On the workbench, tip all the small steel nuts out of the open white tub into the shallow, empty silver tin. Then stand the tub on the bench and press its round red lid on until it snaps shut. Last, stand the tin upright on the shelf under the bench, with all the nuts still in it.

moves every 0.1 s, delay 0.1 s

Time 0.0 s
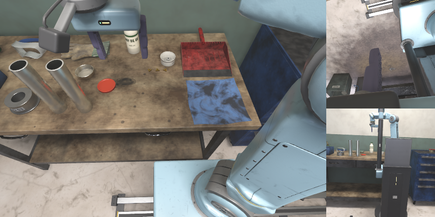C557 R472554315500600499600500502072e537514269

hold
B500505500
B500517500
B500532500
B500544500
B500552500
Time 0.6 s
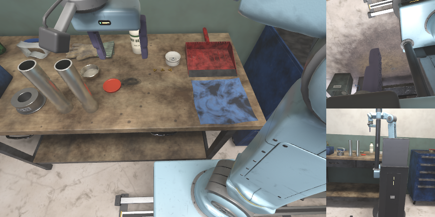C557 R472554315500600499600500502072e537514269

B500553500
B501547500
B501536500
B500520500
hold
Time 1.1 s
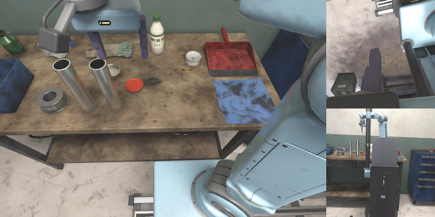C557 R472554315501600499600499502072e539514269

hold
hold
hold
hold
hold
R504505507501500500460
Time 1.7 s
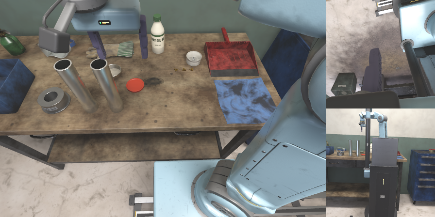C557 R472554315500600499600500502072e537514269

R509512515501501500460
R515520525502502500460
R519525533504502500460
R522530539504502500472
R524532541504502500500
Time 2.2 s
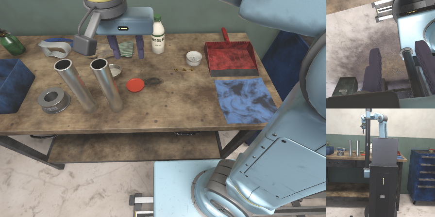C557 R478562325500600503600500500034e538514269

R525533542504502499500
R526533543505502499500
R525534543505502500500
R525534543505502500500
R525533543505503500500
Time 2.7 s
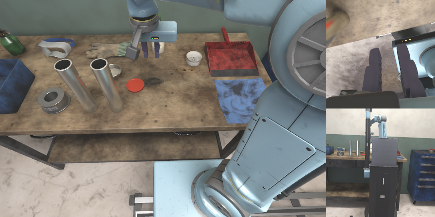C557 R491580348501599510600499496020e535515276

R525533543504503500500
R525533543504502499500
R526534544505502499500
R526534543505502500500
R526533543505503500500
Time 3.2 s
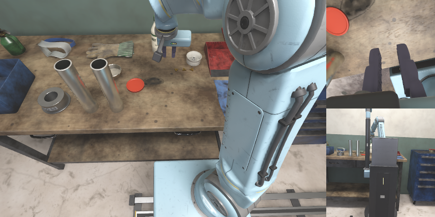C557 R505598371502598518600499492020e529519290

R525534544505503500500
R524533542505502499500
R525533543505502499500
R524533542504502500500
R522530539504502500500
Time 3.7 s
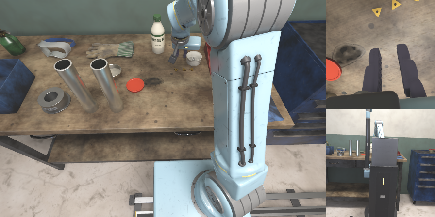C557 R519616394504597525599499488020e526528310

R519525533504502500500
R512517522503501500500
R508511514
R503505507
hold
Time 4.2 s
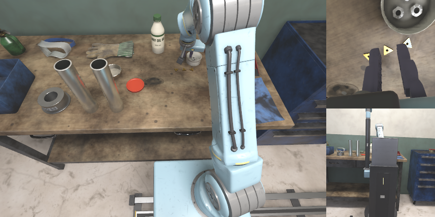C557 R528628409505595530599500485020e528536324

hold
hold
R501502506506500499500
R503504513512500498500
R505507520519501498500
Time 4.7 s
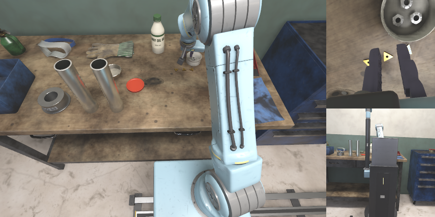C557 R528629411506593536599500485020e527537325

R506509524523501497500
R504513520520500497500
R503517513514500498500
R503517507508500499500
R500516503
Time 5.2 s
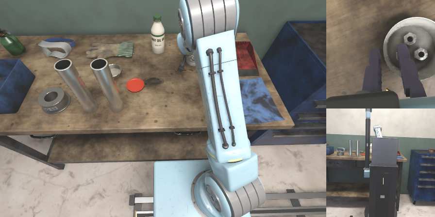C557 R531636421510577563599500485020e521541328

R500510501
R500504500
R500500499
hold
R500500500500500500480
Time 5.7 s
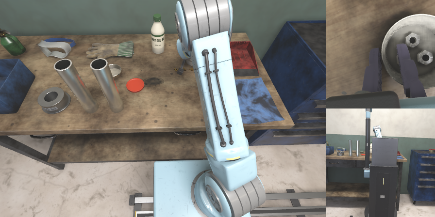C557 R531640421510576564599500485020e520544330

hold
hold
hold
hold
hold
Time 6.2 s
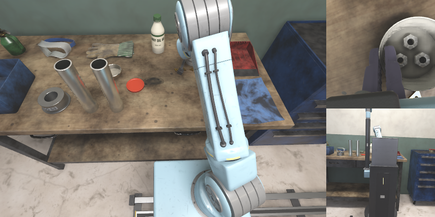C557 R531639421510576564599500485005e520544330

hold
hold
R495492499498501501500
R489482498496503503500
R478473496493506505500
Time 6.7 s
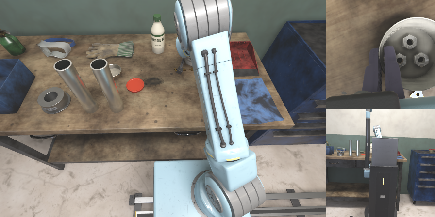C557 R530638421510577563599500484005e519543329

R465472493490509508500
R451477490487511511500
R442484488485513513500
R437490488484514514500
R434493487484514515500
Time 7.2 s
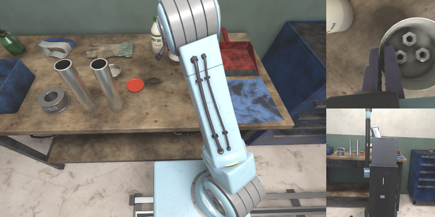C557 R506625416504590542592513463005e511541323

R435494487484514516500
R435495487485514516500
R434495488487513516500
R434494488488513517500e482516505
R434494488489513518500
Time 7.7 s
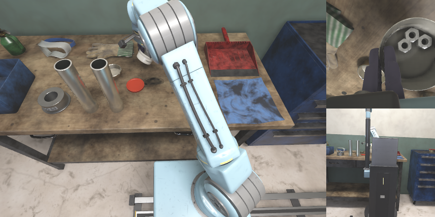C557 R475622410487597520576523439005e502547325

R435494489491513517500
R437495490492512517500
R438497490492512518500
R444502491492513519500
R453507493493513518500
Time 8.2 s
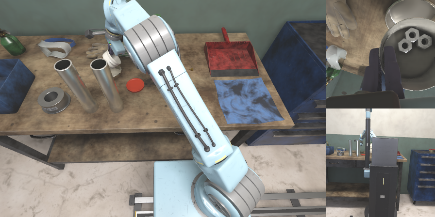C557 R437619404458590510547531417005e493556327

R468510496495511515500
R483510498497507510500
R494505500499504506500
R499502501
hold
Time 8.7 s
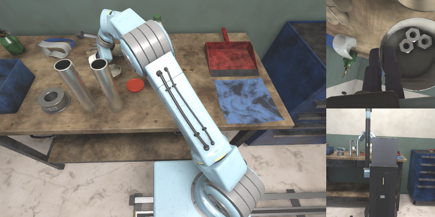C557 R425623402442581511529533410005e491558327

hold
R500500500
hold
R503502500499499505500
R507503501497499510500
R511504502496499514500
R511504501496499517500
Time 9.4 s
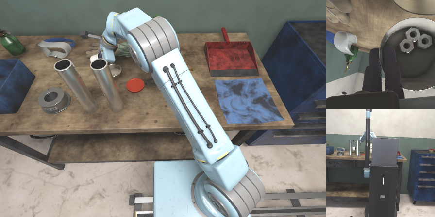C557 R427624402435575509526533409005e495558329

R511504502496499518500
R511503502496500518500
R508501501497500516500
R506500501497500514500
R505500501497500513500
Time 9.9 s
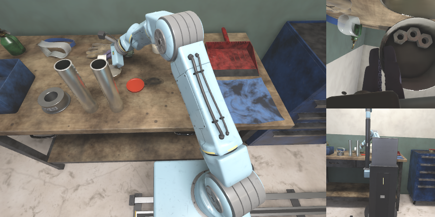C557 R432625403414552504516534407005e509558339

R506500501497500513500
R506500501497499513500
R506501501497499513500e513512512
R505502502497500514500e512513512
R505502501498500513500
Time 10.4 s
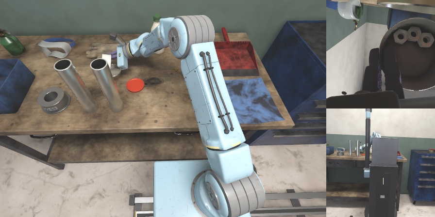C557 R434625403405532502509532406005e518563345

R505501501498500511500
R504501500498500509500
R502500500
hold
hold
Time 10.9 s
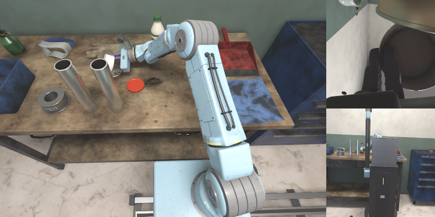C557 R437626404401514501503530405005e523568350

hold
R498498500501500495500
R495495499502500489500
R491492497504499482500
R490491498505499476500
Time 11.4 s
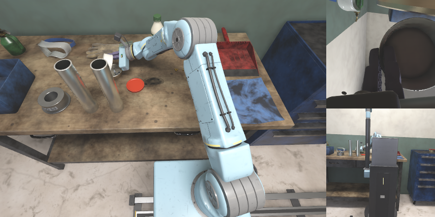C557 R435624404403525501507532405005e521565348

R489489498506500473500
R490488498506500472500
R496485496507498472500
R506485494507495473500
R521490491508491474500
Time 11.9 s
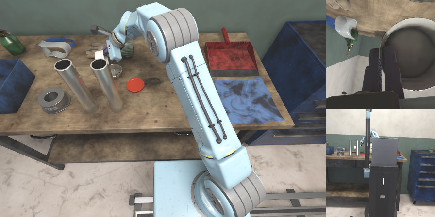C557 R432618402427568504527534410005e505555334

R534498487509489474500
R543504484509489475500
R546507483510488476500
R549510483511488475500
R549509483512488476500
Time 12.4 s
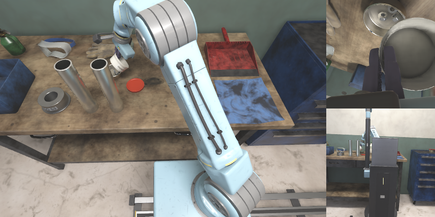C557 R452618395464593508559530425005e501545321

R548509483513488476500
R547508484514489477500
R546508484515489478500
R545508485515488478500
R544510486516488478500
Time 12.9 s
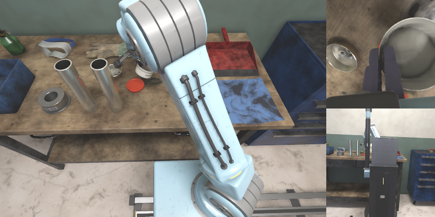C557 R477622386500595530583517447005e501535306

R542514486517489479500
R536521488516490482500
R527528490513491485500
R517529494509494490500
R509524496505497494500
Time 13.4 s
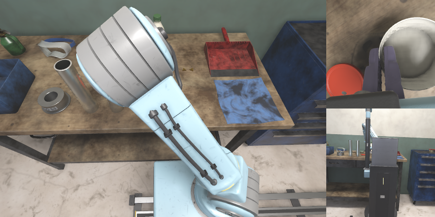C557 R495632381520580557594500466005e489536291

R505519498502499497500
R502514499
hold
R500503500
R500502500
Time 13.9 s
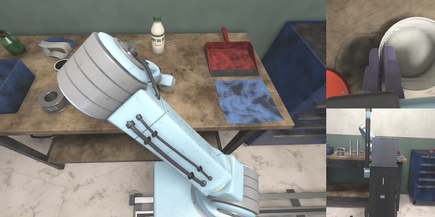C557 R497639380522577559595497468005e479543291

hold
R500500500500500500500
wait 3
R500500500500500500539
hold
hold
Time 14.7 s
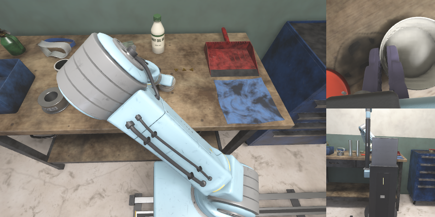C557 R497639380523577559595497468013e479544291

hold
hold
hold
hold
R500495500500500501500
R501489500
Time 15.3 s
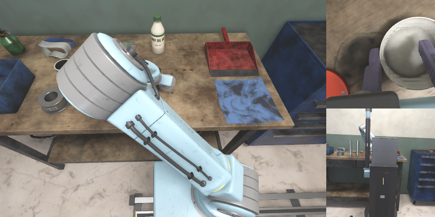C557 R497639380523577559595497468045e479544291

R501482500
R500478500
R500480500
R501486500
R500493500
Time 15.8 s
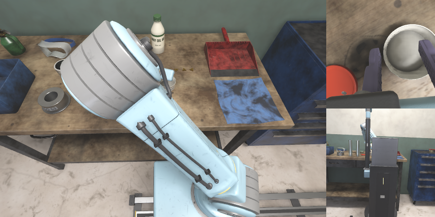C557 R497631380522577559595498468045e485538288

R500497500
hold
hold
hold
B500495500
B499484500
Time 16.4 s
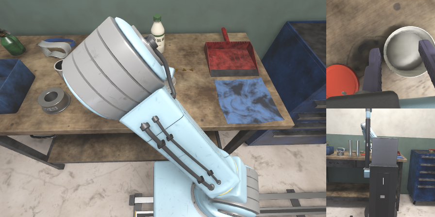C557 R497628380522577559595498468045e486537287

B499470500
B500458500
B500449499
B500442499
B500440500
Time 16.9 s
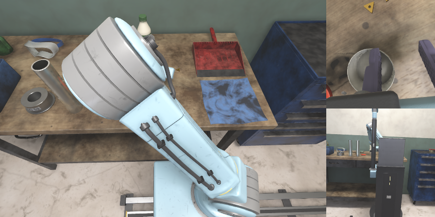C557 R497628380522577559595498468045e483537287

B500441500
B500445500
B500453499
B500462499
B500474500
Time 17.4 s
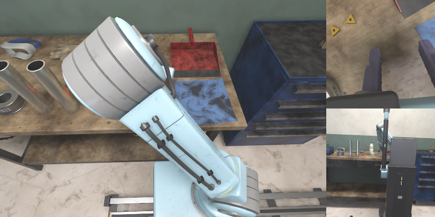C557 R497628380522577559595498468045e483537287

B500487500
hold
hold
hold
hold
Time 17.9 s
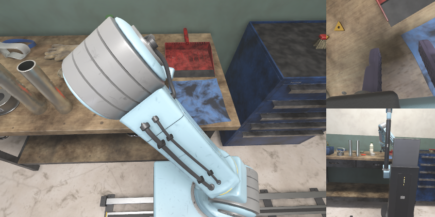C557 R497628380522577559595498468045e486537287

hold
R496496500498495500500
R492493501496489500500
R487491501494482500500
R482491501493476499500
R479492501492474497500
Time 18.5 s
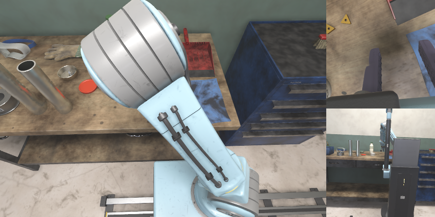C557 R494626380513581558598496483045e494532290

R479495501492473495500
R477497502493472494500
R477499502493471493500
R476501501492470492500
R476501500491470492500
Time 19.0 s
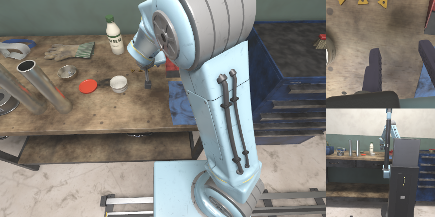C557 R482623381494588547593488535045e512527301

R476501500492470492500
R477502500492470492500
R477502500492470492500
R477501501492470492500
R477501500492470492500
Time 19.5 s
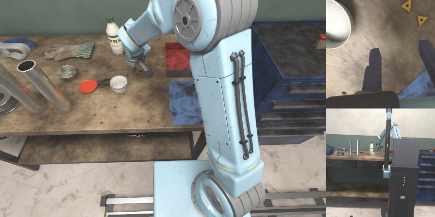C557 R470624381487595529562485577045e518532314

R478501500492470492500
R478501501493470492500
R478501502495470492500
R478501501498469492500
R478500502500470492500
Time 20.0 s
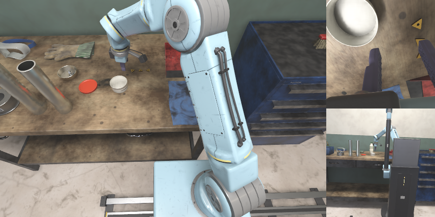C557 R457624382493599507503493600045e514542326

R478500503504470492500
R477501504507469493500
R477500503508469494500
R478500505509471494500
R478500505510471494500
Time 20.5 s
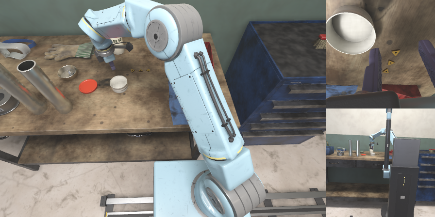C557 R445624384502599513447490584045e504549328

R477499504510470494500
R476499504510470494500
R476500504510471494500
R477500504510470494500
R477499504510470495500
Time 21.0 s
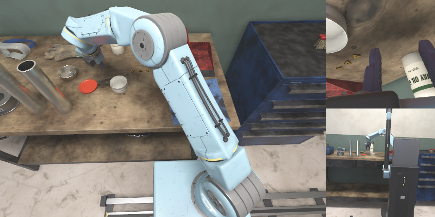C557 R433624386501595530412487546045e497553327

R476499505510470495500
R476501504510471495500
R476505503510471495500
R477509503509471496500
R478515503509472498500
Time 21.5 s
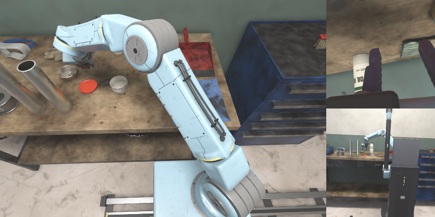C557 R419625388488588545401495484045e493556327

R482520503508476500500
R486519501506482501500
R492515501503489502500
R496508500502494502500
hold
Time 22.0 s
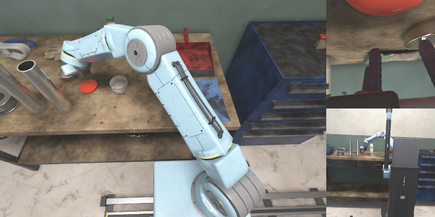C557 R411633389470583548415500447045e493561331

hold
R500500501
R500501501
R500508500
R501517499
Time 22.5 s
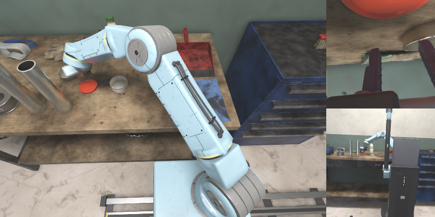C557 R410634389469582548416500446045e493561331

R502520497
R504518495
R506511490
R508504487
R513500479
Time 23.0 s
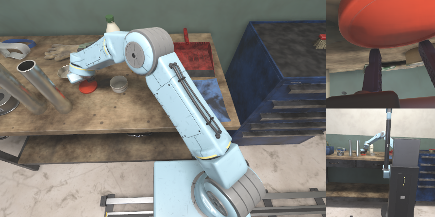C557 R412643387469582548416500446045e492562330

R518500473
R520500468
R521500467499500499500
R522500466
R523500466
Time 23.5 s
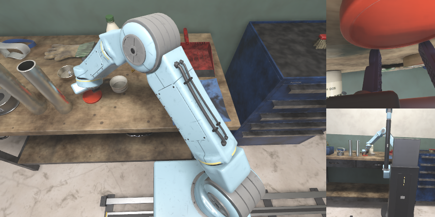C557 R421642373469582548416500446045e494549321

R522500466e506480478
R522500466
R522501467
R521501466
R522500467
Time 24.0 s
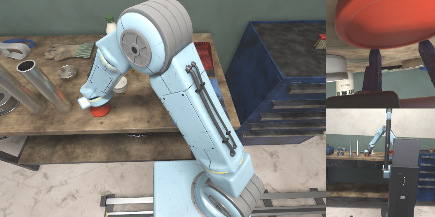C557 R433642354469582548416500446045e497538308

R522501467
R517501474
R511501482
R507500489
R506500492
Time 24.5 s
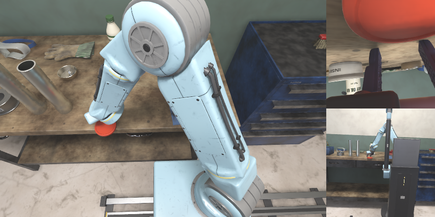C557 R443642339469582548416500446045e501532302

R504500495
hold
hold
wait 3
R499500500
hold
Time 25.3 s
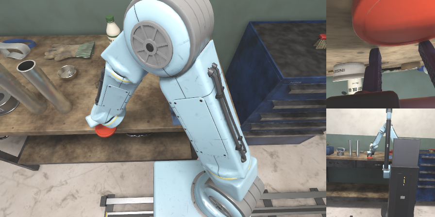C557 R444642337469582548416500446045e502532301

hold
hold
R499490501
R498480501500501502500
R497477495503507509500e513490492
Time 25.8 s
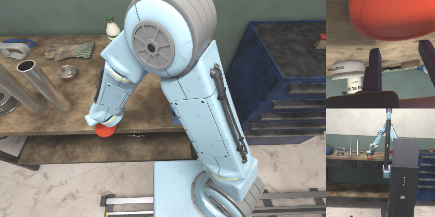C557 R444639337469582548416500446045e503531300

R496482490505514515500
R495487486507518520500
R495492483508519523500
R495495482508519525500
R496496481508520525500
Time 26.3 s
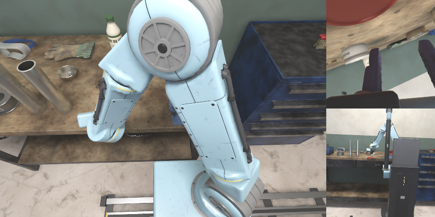C557 R442632332461566564408478467045e504529297

R496496481508520525500
R497496482508520524500
R498498482508521524500
R498500481509521524500
R498504481509521524500
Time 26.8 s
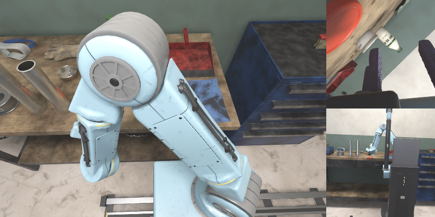C557 R440629322465537586421439494045e488536292

R498508480509521524500
R499512480509521523500
R500515480508521524500
R499516480508520524500
R500517481508521524500
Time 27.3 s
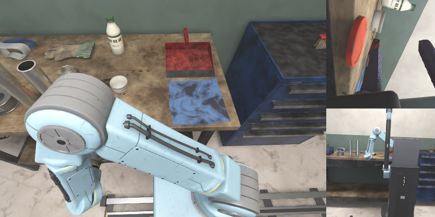C557 R439634310493510599461408507045e468552281

R501519486508519522500
R502520493507517520500
R503519501505513515500
R503515506503509510500e491519510
R502509506e496511509
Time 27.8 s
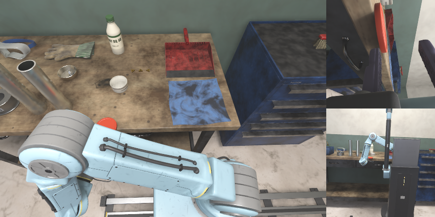C557 R440644306521501598497400501045e456569275

Re499504504
R500500500500500500500
hold
R500500501500500500477
R502499506
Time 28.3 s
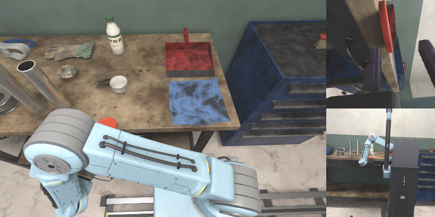C557 R440646307524500597500400500045e455571278

R503498513
R503497515
R502496512
R501497506
hold
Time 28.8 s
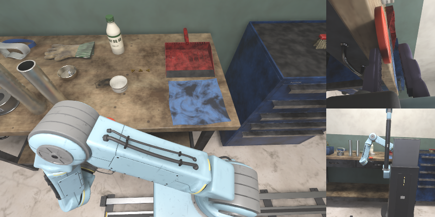C557 R441644313524500597500400501022e456570281

hold
R500500500500500500478
hold
hold
hold
hold
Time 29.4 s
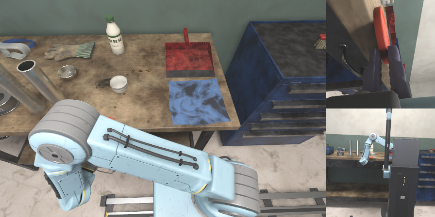C557 R441644313523500597500400501009e456570282

hold
hold
hold
R500491500
R500482500499499500500
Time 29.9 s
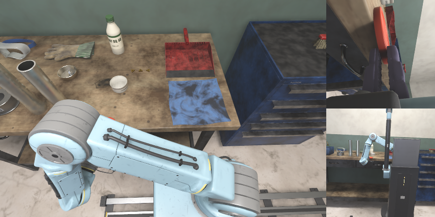C557 R442644313524500597500400500008e456570282

R500472501498498500500
R500467505497497500500
R502467516496496501500e526468514
R504472528496495501500e529471524
R507481542495495501500
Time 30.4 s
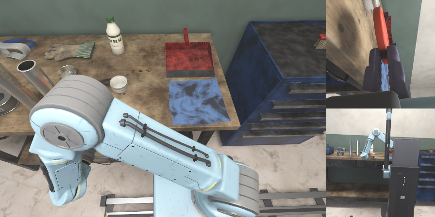C557 R442628318518506598500400506008e466556284

R509490550495494501500
R510495555494494501500
R510497554494494500500
R509497555494494501500e532490536
R509498554494494501500e533492535
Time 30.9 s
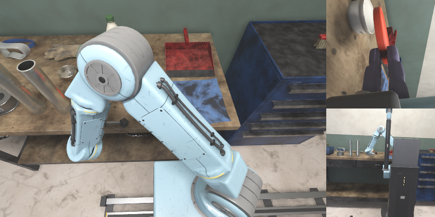C557 R447624345508516598500401516008e482546301

R508500548494494501500
R507502540495494501500
R504507526496495501500
R502510511497497500500
R500508503498498500500
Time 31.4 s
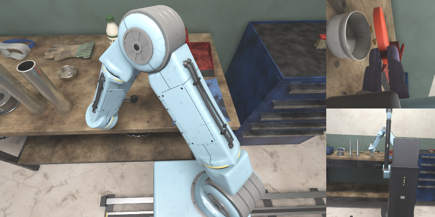C557 R450625366498525597500403525008e495544315

hold
hold
hold
hold
R499505502
R498511503
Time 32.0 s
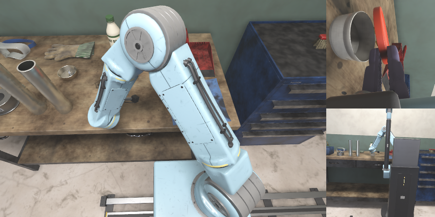C557 R451627366497526596500404526008e496545317

R498512502
R499508499
R500504497
R500501496
R500500495
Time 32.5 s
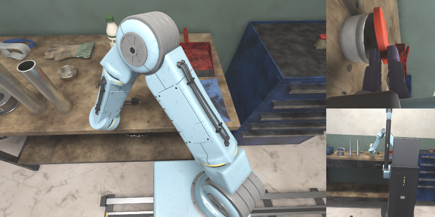C557 R450631366497526596500404526008e493548318

R500499495
hold
R500500499
hold
hold
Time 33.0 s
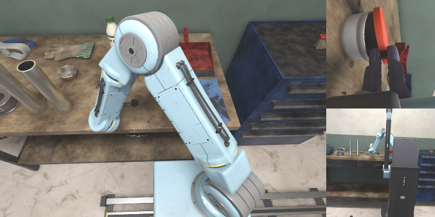C557 R450631364497526596500404526008e493548317

R500500500500500500510
hold
hold
hold
hold
R500502498
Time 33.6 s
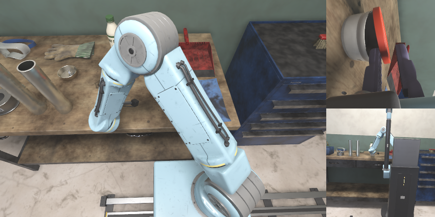C557 R450631364497526596500404526018e493548317

R501505497
R501506497
R500506497
R500506497
R500506497
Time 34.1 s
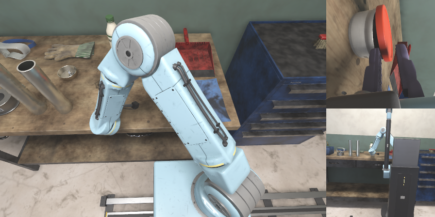C557 R450634363497526596500404526018e491549318

R500505494
R500502490
R500495487496500500500
R500489486489500499500
R501481491480501499500
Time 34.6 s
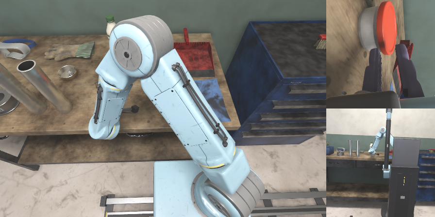C557 R450634358497531595499405531018e490549316

R501477497473501499500e551472505
R501480505470500499500e552479510
R499486512468499500500e546489515
R498493517467499500500e537501522
R499497521468500500500e529512529
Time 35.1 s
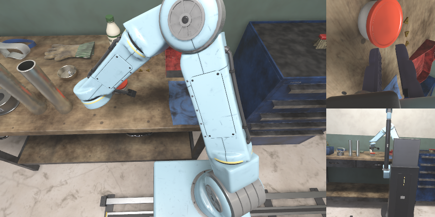C557 R450625359499574568498432574018e513537320

R499499524468500500500e523521534
R499500523468500500500e516527536
R500503518470500500500e509531534
R500508512473499500500
R500511506480499499500
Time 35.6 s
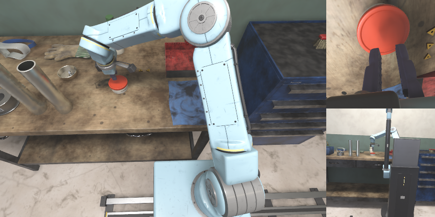C557 R450625370500599516498484599018e524548336

R500511502488500499500
R500508499494500500500
hold
hold
hold
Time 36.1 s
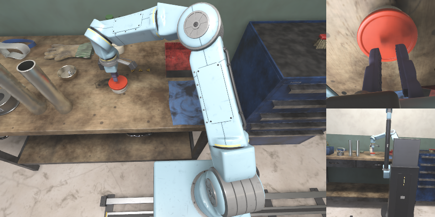C557 R450629370500600499497501600018e523557343

R501504500
R502509499
R502510499
R501508500
R501505500
hold
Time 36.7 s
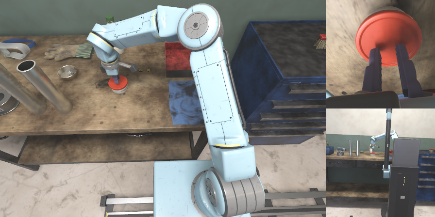C557 R450632370500600500497500600018e524558344

hold
hold
R500501500
R500504500
R500507500
R500507500
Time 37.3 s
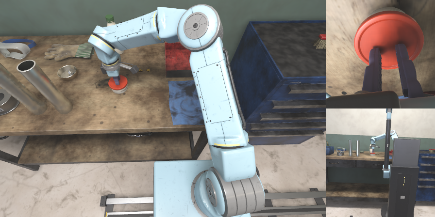C557 R451634370500600500497500600018e524558344

R500509500
R500511500
R499512500
R499513500
hold
R500513500
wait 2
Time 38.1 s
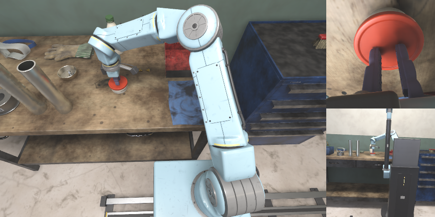C557 R450635371500600501497499600018e523558345

R500503500
R501493501498502499500
R506484505497511498500
R511479509496520498500
R515483513494526497500
R517488514493530496500
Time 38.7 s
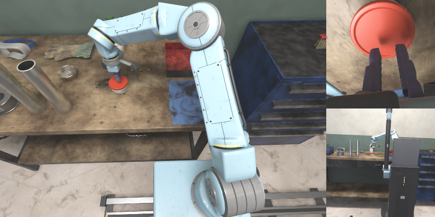C557 R453629372502600497513503599018e524556343

R518490514493531496500e505502503
R517490514493531496500e505503504
R517491515493530495500e504504504
R516493514493530495500
R517497514493530496500
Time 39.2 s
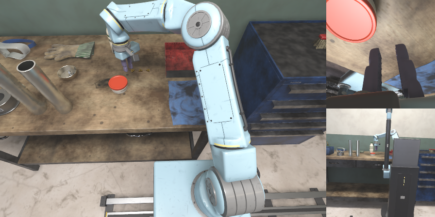C557 R462623380503598482565511575018e526557344

R517500515493531496500
R516503514493530496500
R516505514493530496500
R516505515493530496500
R516506516493531496500e511510508
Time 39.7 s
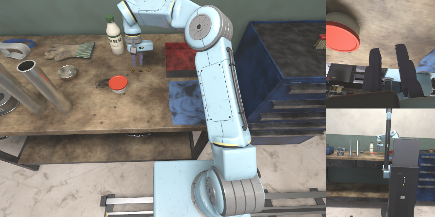C557 R471623387497595469596512526018e530560347

R516506515493531496500e512510508
R515506514494530496500e512507506
R514505513494527496500
R512505512495523497500
R509503509496517498500
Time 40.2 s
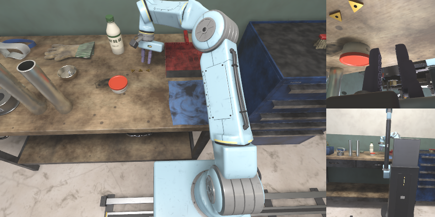C557 R479626395484592463595504469018e535564350

R505501505498511499500
R502501502499505499500
hold
hold
hold
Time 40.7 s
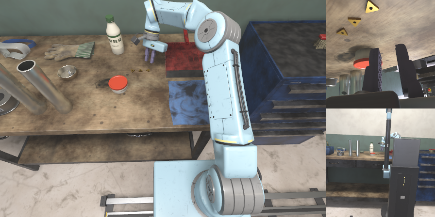C557 R482627398480591463588500452018e537565351

B500503500
B500509500
B500517500
B500525500
B500534500
B500541500
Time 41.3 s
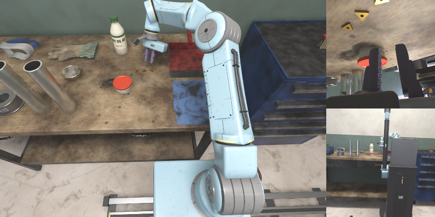C557 R482627398480591463588500452018e537565351

B500549500
B500554500
B500559499
B500564499
B500566500
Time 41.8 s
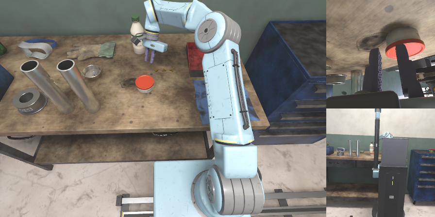C557 R482627398480591463588500452018e537565351

B500567500
B500568500
B500567500
B500566500
B500562499
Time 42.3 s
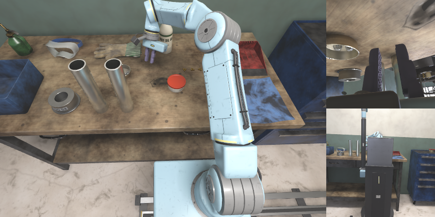C557 R482627398480591463588500452018e533565351

B500557499
B500553500
B499546500
B499540500
B501532500
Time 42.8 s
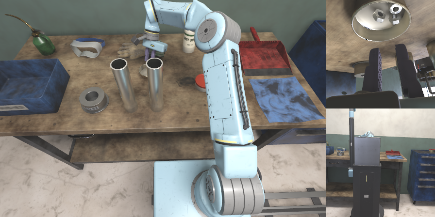C557 R482627398480591463588500452018e537565351

B501524500
B499515500
hold
hold
hold
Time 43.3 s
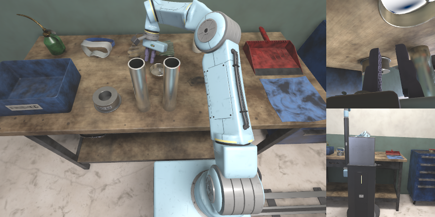C557 R482627398480591463588500452018e537565351

R500500500
hold
hold
hold
R503509503
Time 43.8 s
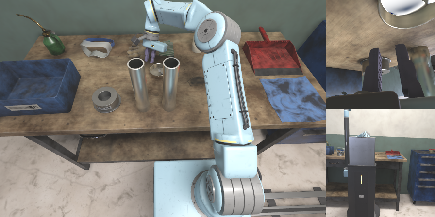C557 R482627398480591463588500452018e537565351

R506518506
R507523506
R505524505
R503521503
R501517501
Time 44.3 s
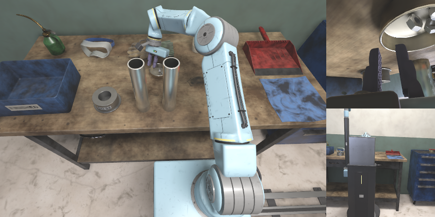C557 R485637401480591463588500452018e538570353

R501508500
hold
hold
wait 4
R501500500
hold
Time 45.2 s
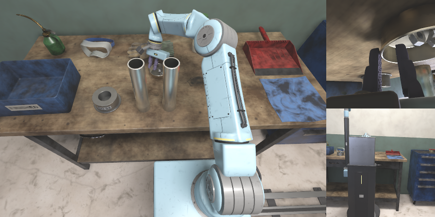C557 R485640401480591463588500452018e538571354

hold
hold
R500500500500500500482
hold
hold
hold
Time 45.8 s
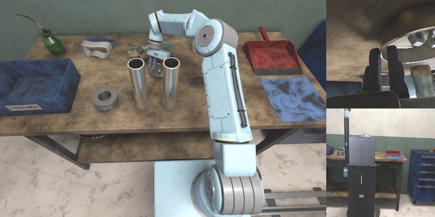C557 R485640401480591463588500452004e538571354

hold
hold
hold
hold
R500490500499502499500
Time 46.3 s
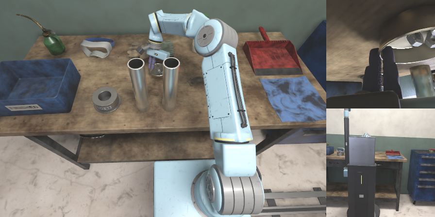C557 R485640401480591463588500452003e538571354

R503479499498505497500
R515471491498510496500
R527472483498514497500
R540479475498517498500e541460475
R545490470499518499500e546461470
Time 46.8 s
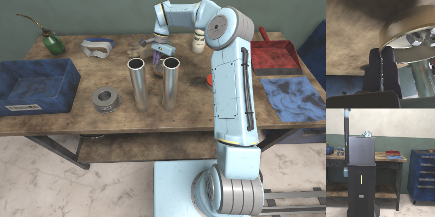C557 R493629396478591464578494438003e543561349

R549496466499519500500
R551498464499519500500
R551499465499518500500
R552499464500519500500
R551499464500519500500
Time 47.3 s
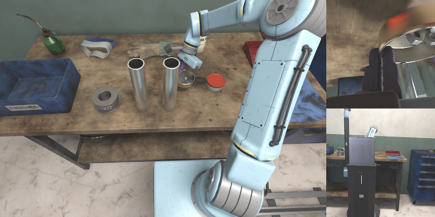C557 R520627377467590473552493415003e565541330

R552500464499519500500e522476456
R551500465499518500500e519480458
R552500464500518499500e514481457
R552499463500518499500
R550499463499518500500
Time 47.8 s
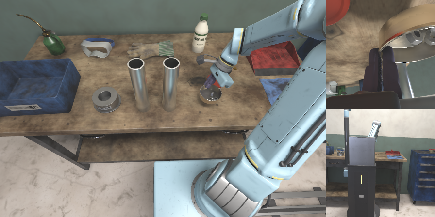C557 R547627357460591486519494402003e576529306

R550500463499519500500
R550500462500519500500
R550500461500519500500
R550500461499518500500
R549500462499518500500
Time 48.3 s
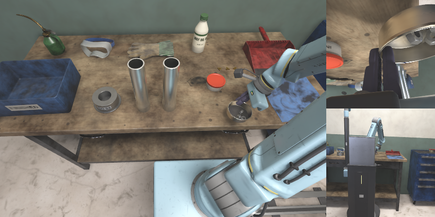C557 R574627337457590501484494402003e577522286

R550500461499519500500
R550500461500518499500e507499477
R550500461500518499500
R549502461499518500500
R548505461499520500500
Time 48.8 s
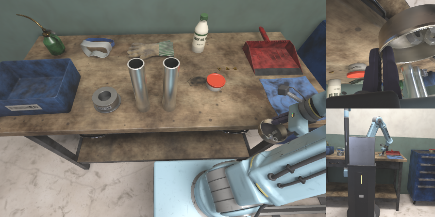C557 R601627316460590516451494413003e579520273

R545514461500521500500
R540525462500523500500
R528534469499521500500
R517538477499518500500
R508531485500513499500e524514489
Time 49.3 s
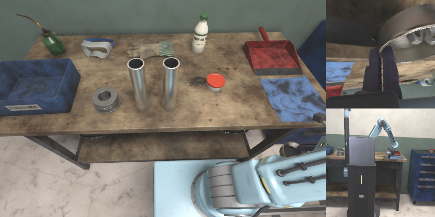C557 R620637298468590529424493436003e592525265

R503521491500508499500e516509491
R501510496499505500500e508505496
Re503502500
R500500500500500500500
hold
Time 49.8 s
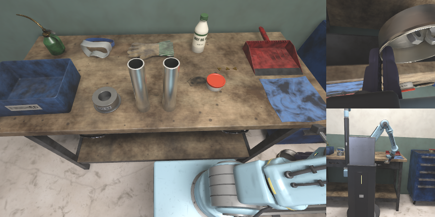C557 R622647293473591532415493448003e600530262

hold
hold
R499502501e499503501
R500507501e499508501
R500513500e499513501
R500518499e500518500
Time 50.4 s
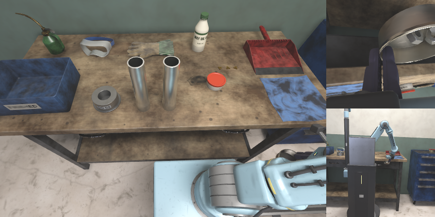C557 R622647293473590533415493448003e600529262

R500523500e502522500
R500528500e505525500
R500524500e503523500
R500521500e500521500
R500520500e499521500
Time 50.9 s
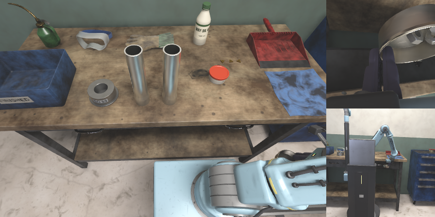C557 R622649293473590533415493448003e601530262

R500520500e499521500
R500520500e500521500
R500521500e501521500
R500520500e500520500
R500520500e499520500
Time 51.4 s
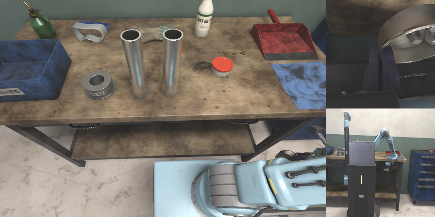C557 R622649293473590533415493448003e601530262

R500522500e500522501
R500521500e500521501
R500519500e499519500
R500518500e499519500
R500519500e499520500
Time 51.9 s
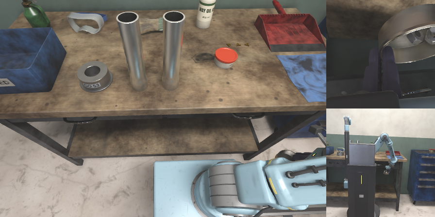C557 R622649293473590533415493448003e601530262

R500520500e500521500
R500519500e498520500
R500514500e495517500
R500508500e496510500
Re499504500
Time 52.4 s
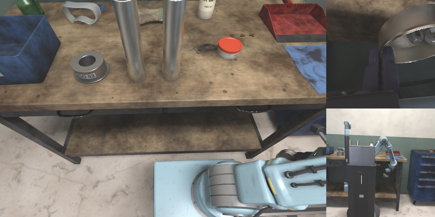C557 R622647293473590533415493448003e600529262

hold
hold
R500511501500502500500
R500523502500504500500
R501539504500507500500
R501550507500510500500
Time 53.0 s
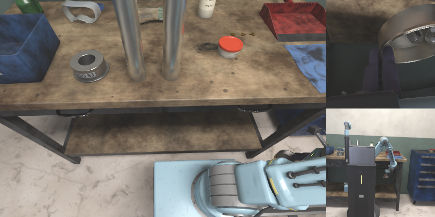C557 R622652294474590534414493450003e604532261

R501558509500512500500
R500561511500512500500
R501559514500511500500
R501556518500511500500
R500553523500511500500
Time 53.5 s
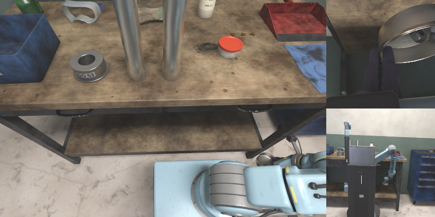C557 R623682300481590538405493468003e629559254

R500552528500510500500
R500551532500510500500e525572497
R499547535500509500500e518569507
R499543539500508500500
R499539541500507500500
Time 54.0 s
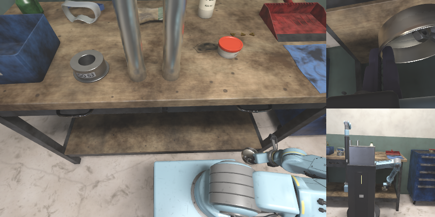C557 R623710315487590541401493486003e644597250

R499537543500506499500
R499535545500506499500
R499533545500506500500
R499533545501506500500
R499533543501505500500
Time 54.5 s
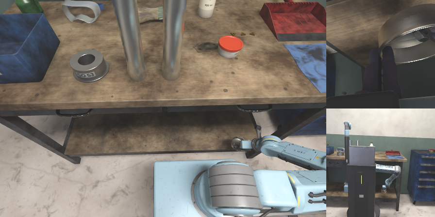C557 R622729338492591541400493498003e647623266

R499533539500505500500
R499533529500504500500e489535525
R500533518
R501527509
R500520504
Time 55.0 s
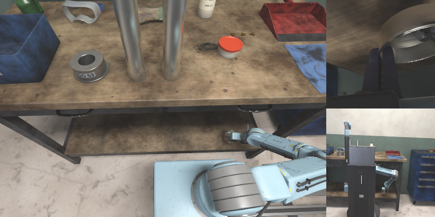C557 R622748356495591542400493505003e642642282

R500510500
hold
hold
hold
R500501500
R500503500
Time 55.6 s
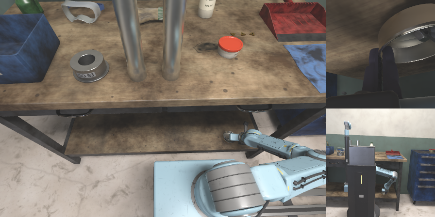C557 R622753357496590542400493505003e640646283

R500505500
R500506500
R500506500
R500505500
R500505500
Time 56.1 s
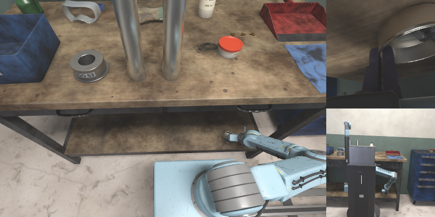C557 R622756357495590542400493505003e639648284

R500500500
hold
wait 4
R501500500500501500512
hold
hold
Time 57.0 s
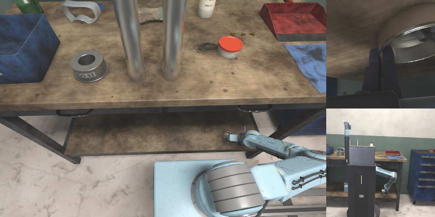C557 R622756357496590542400493506005e639649284

hold
R500498500
R500491500
R501484500
R503477499
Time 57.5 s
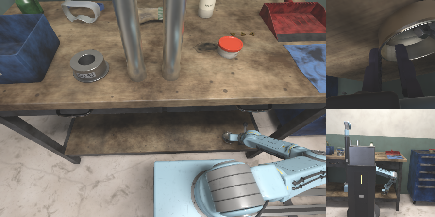C557 R622755357496590542400493506018e640647283

R507474495
R519472488
R528474483
R528477483
R523482486
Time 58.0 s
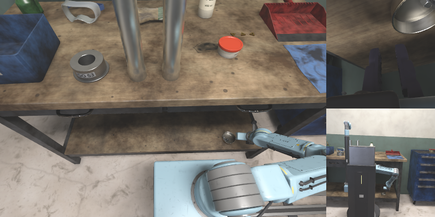C557 R629741352496590543400493506018e644632280

R517488490
R511493494
R505497497
hold
hold
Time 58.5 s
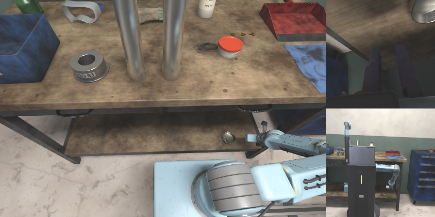C557 R637735347496590542400493506018e646622279

hold
hold
hold
hold
hold
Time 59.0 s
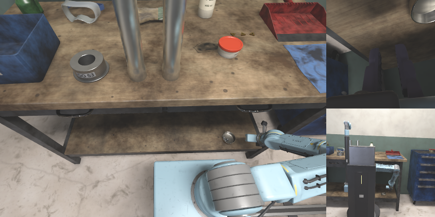C557 R637735347496590542400493506018e646622280

hold
hold
hold
hold
hold
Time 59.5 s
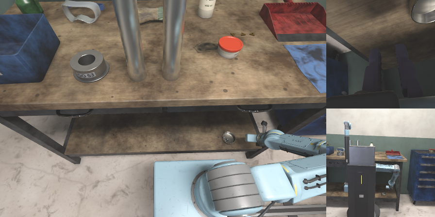C557 R637735347496590542400493506018e646622280

done
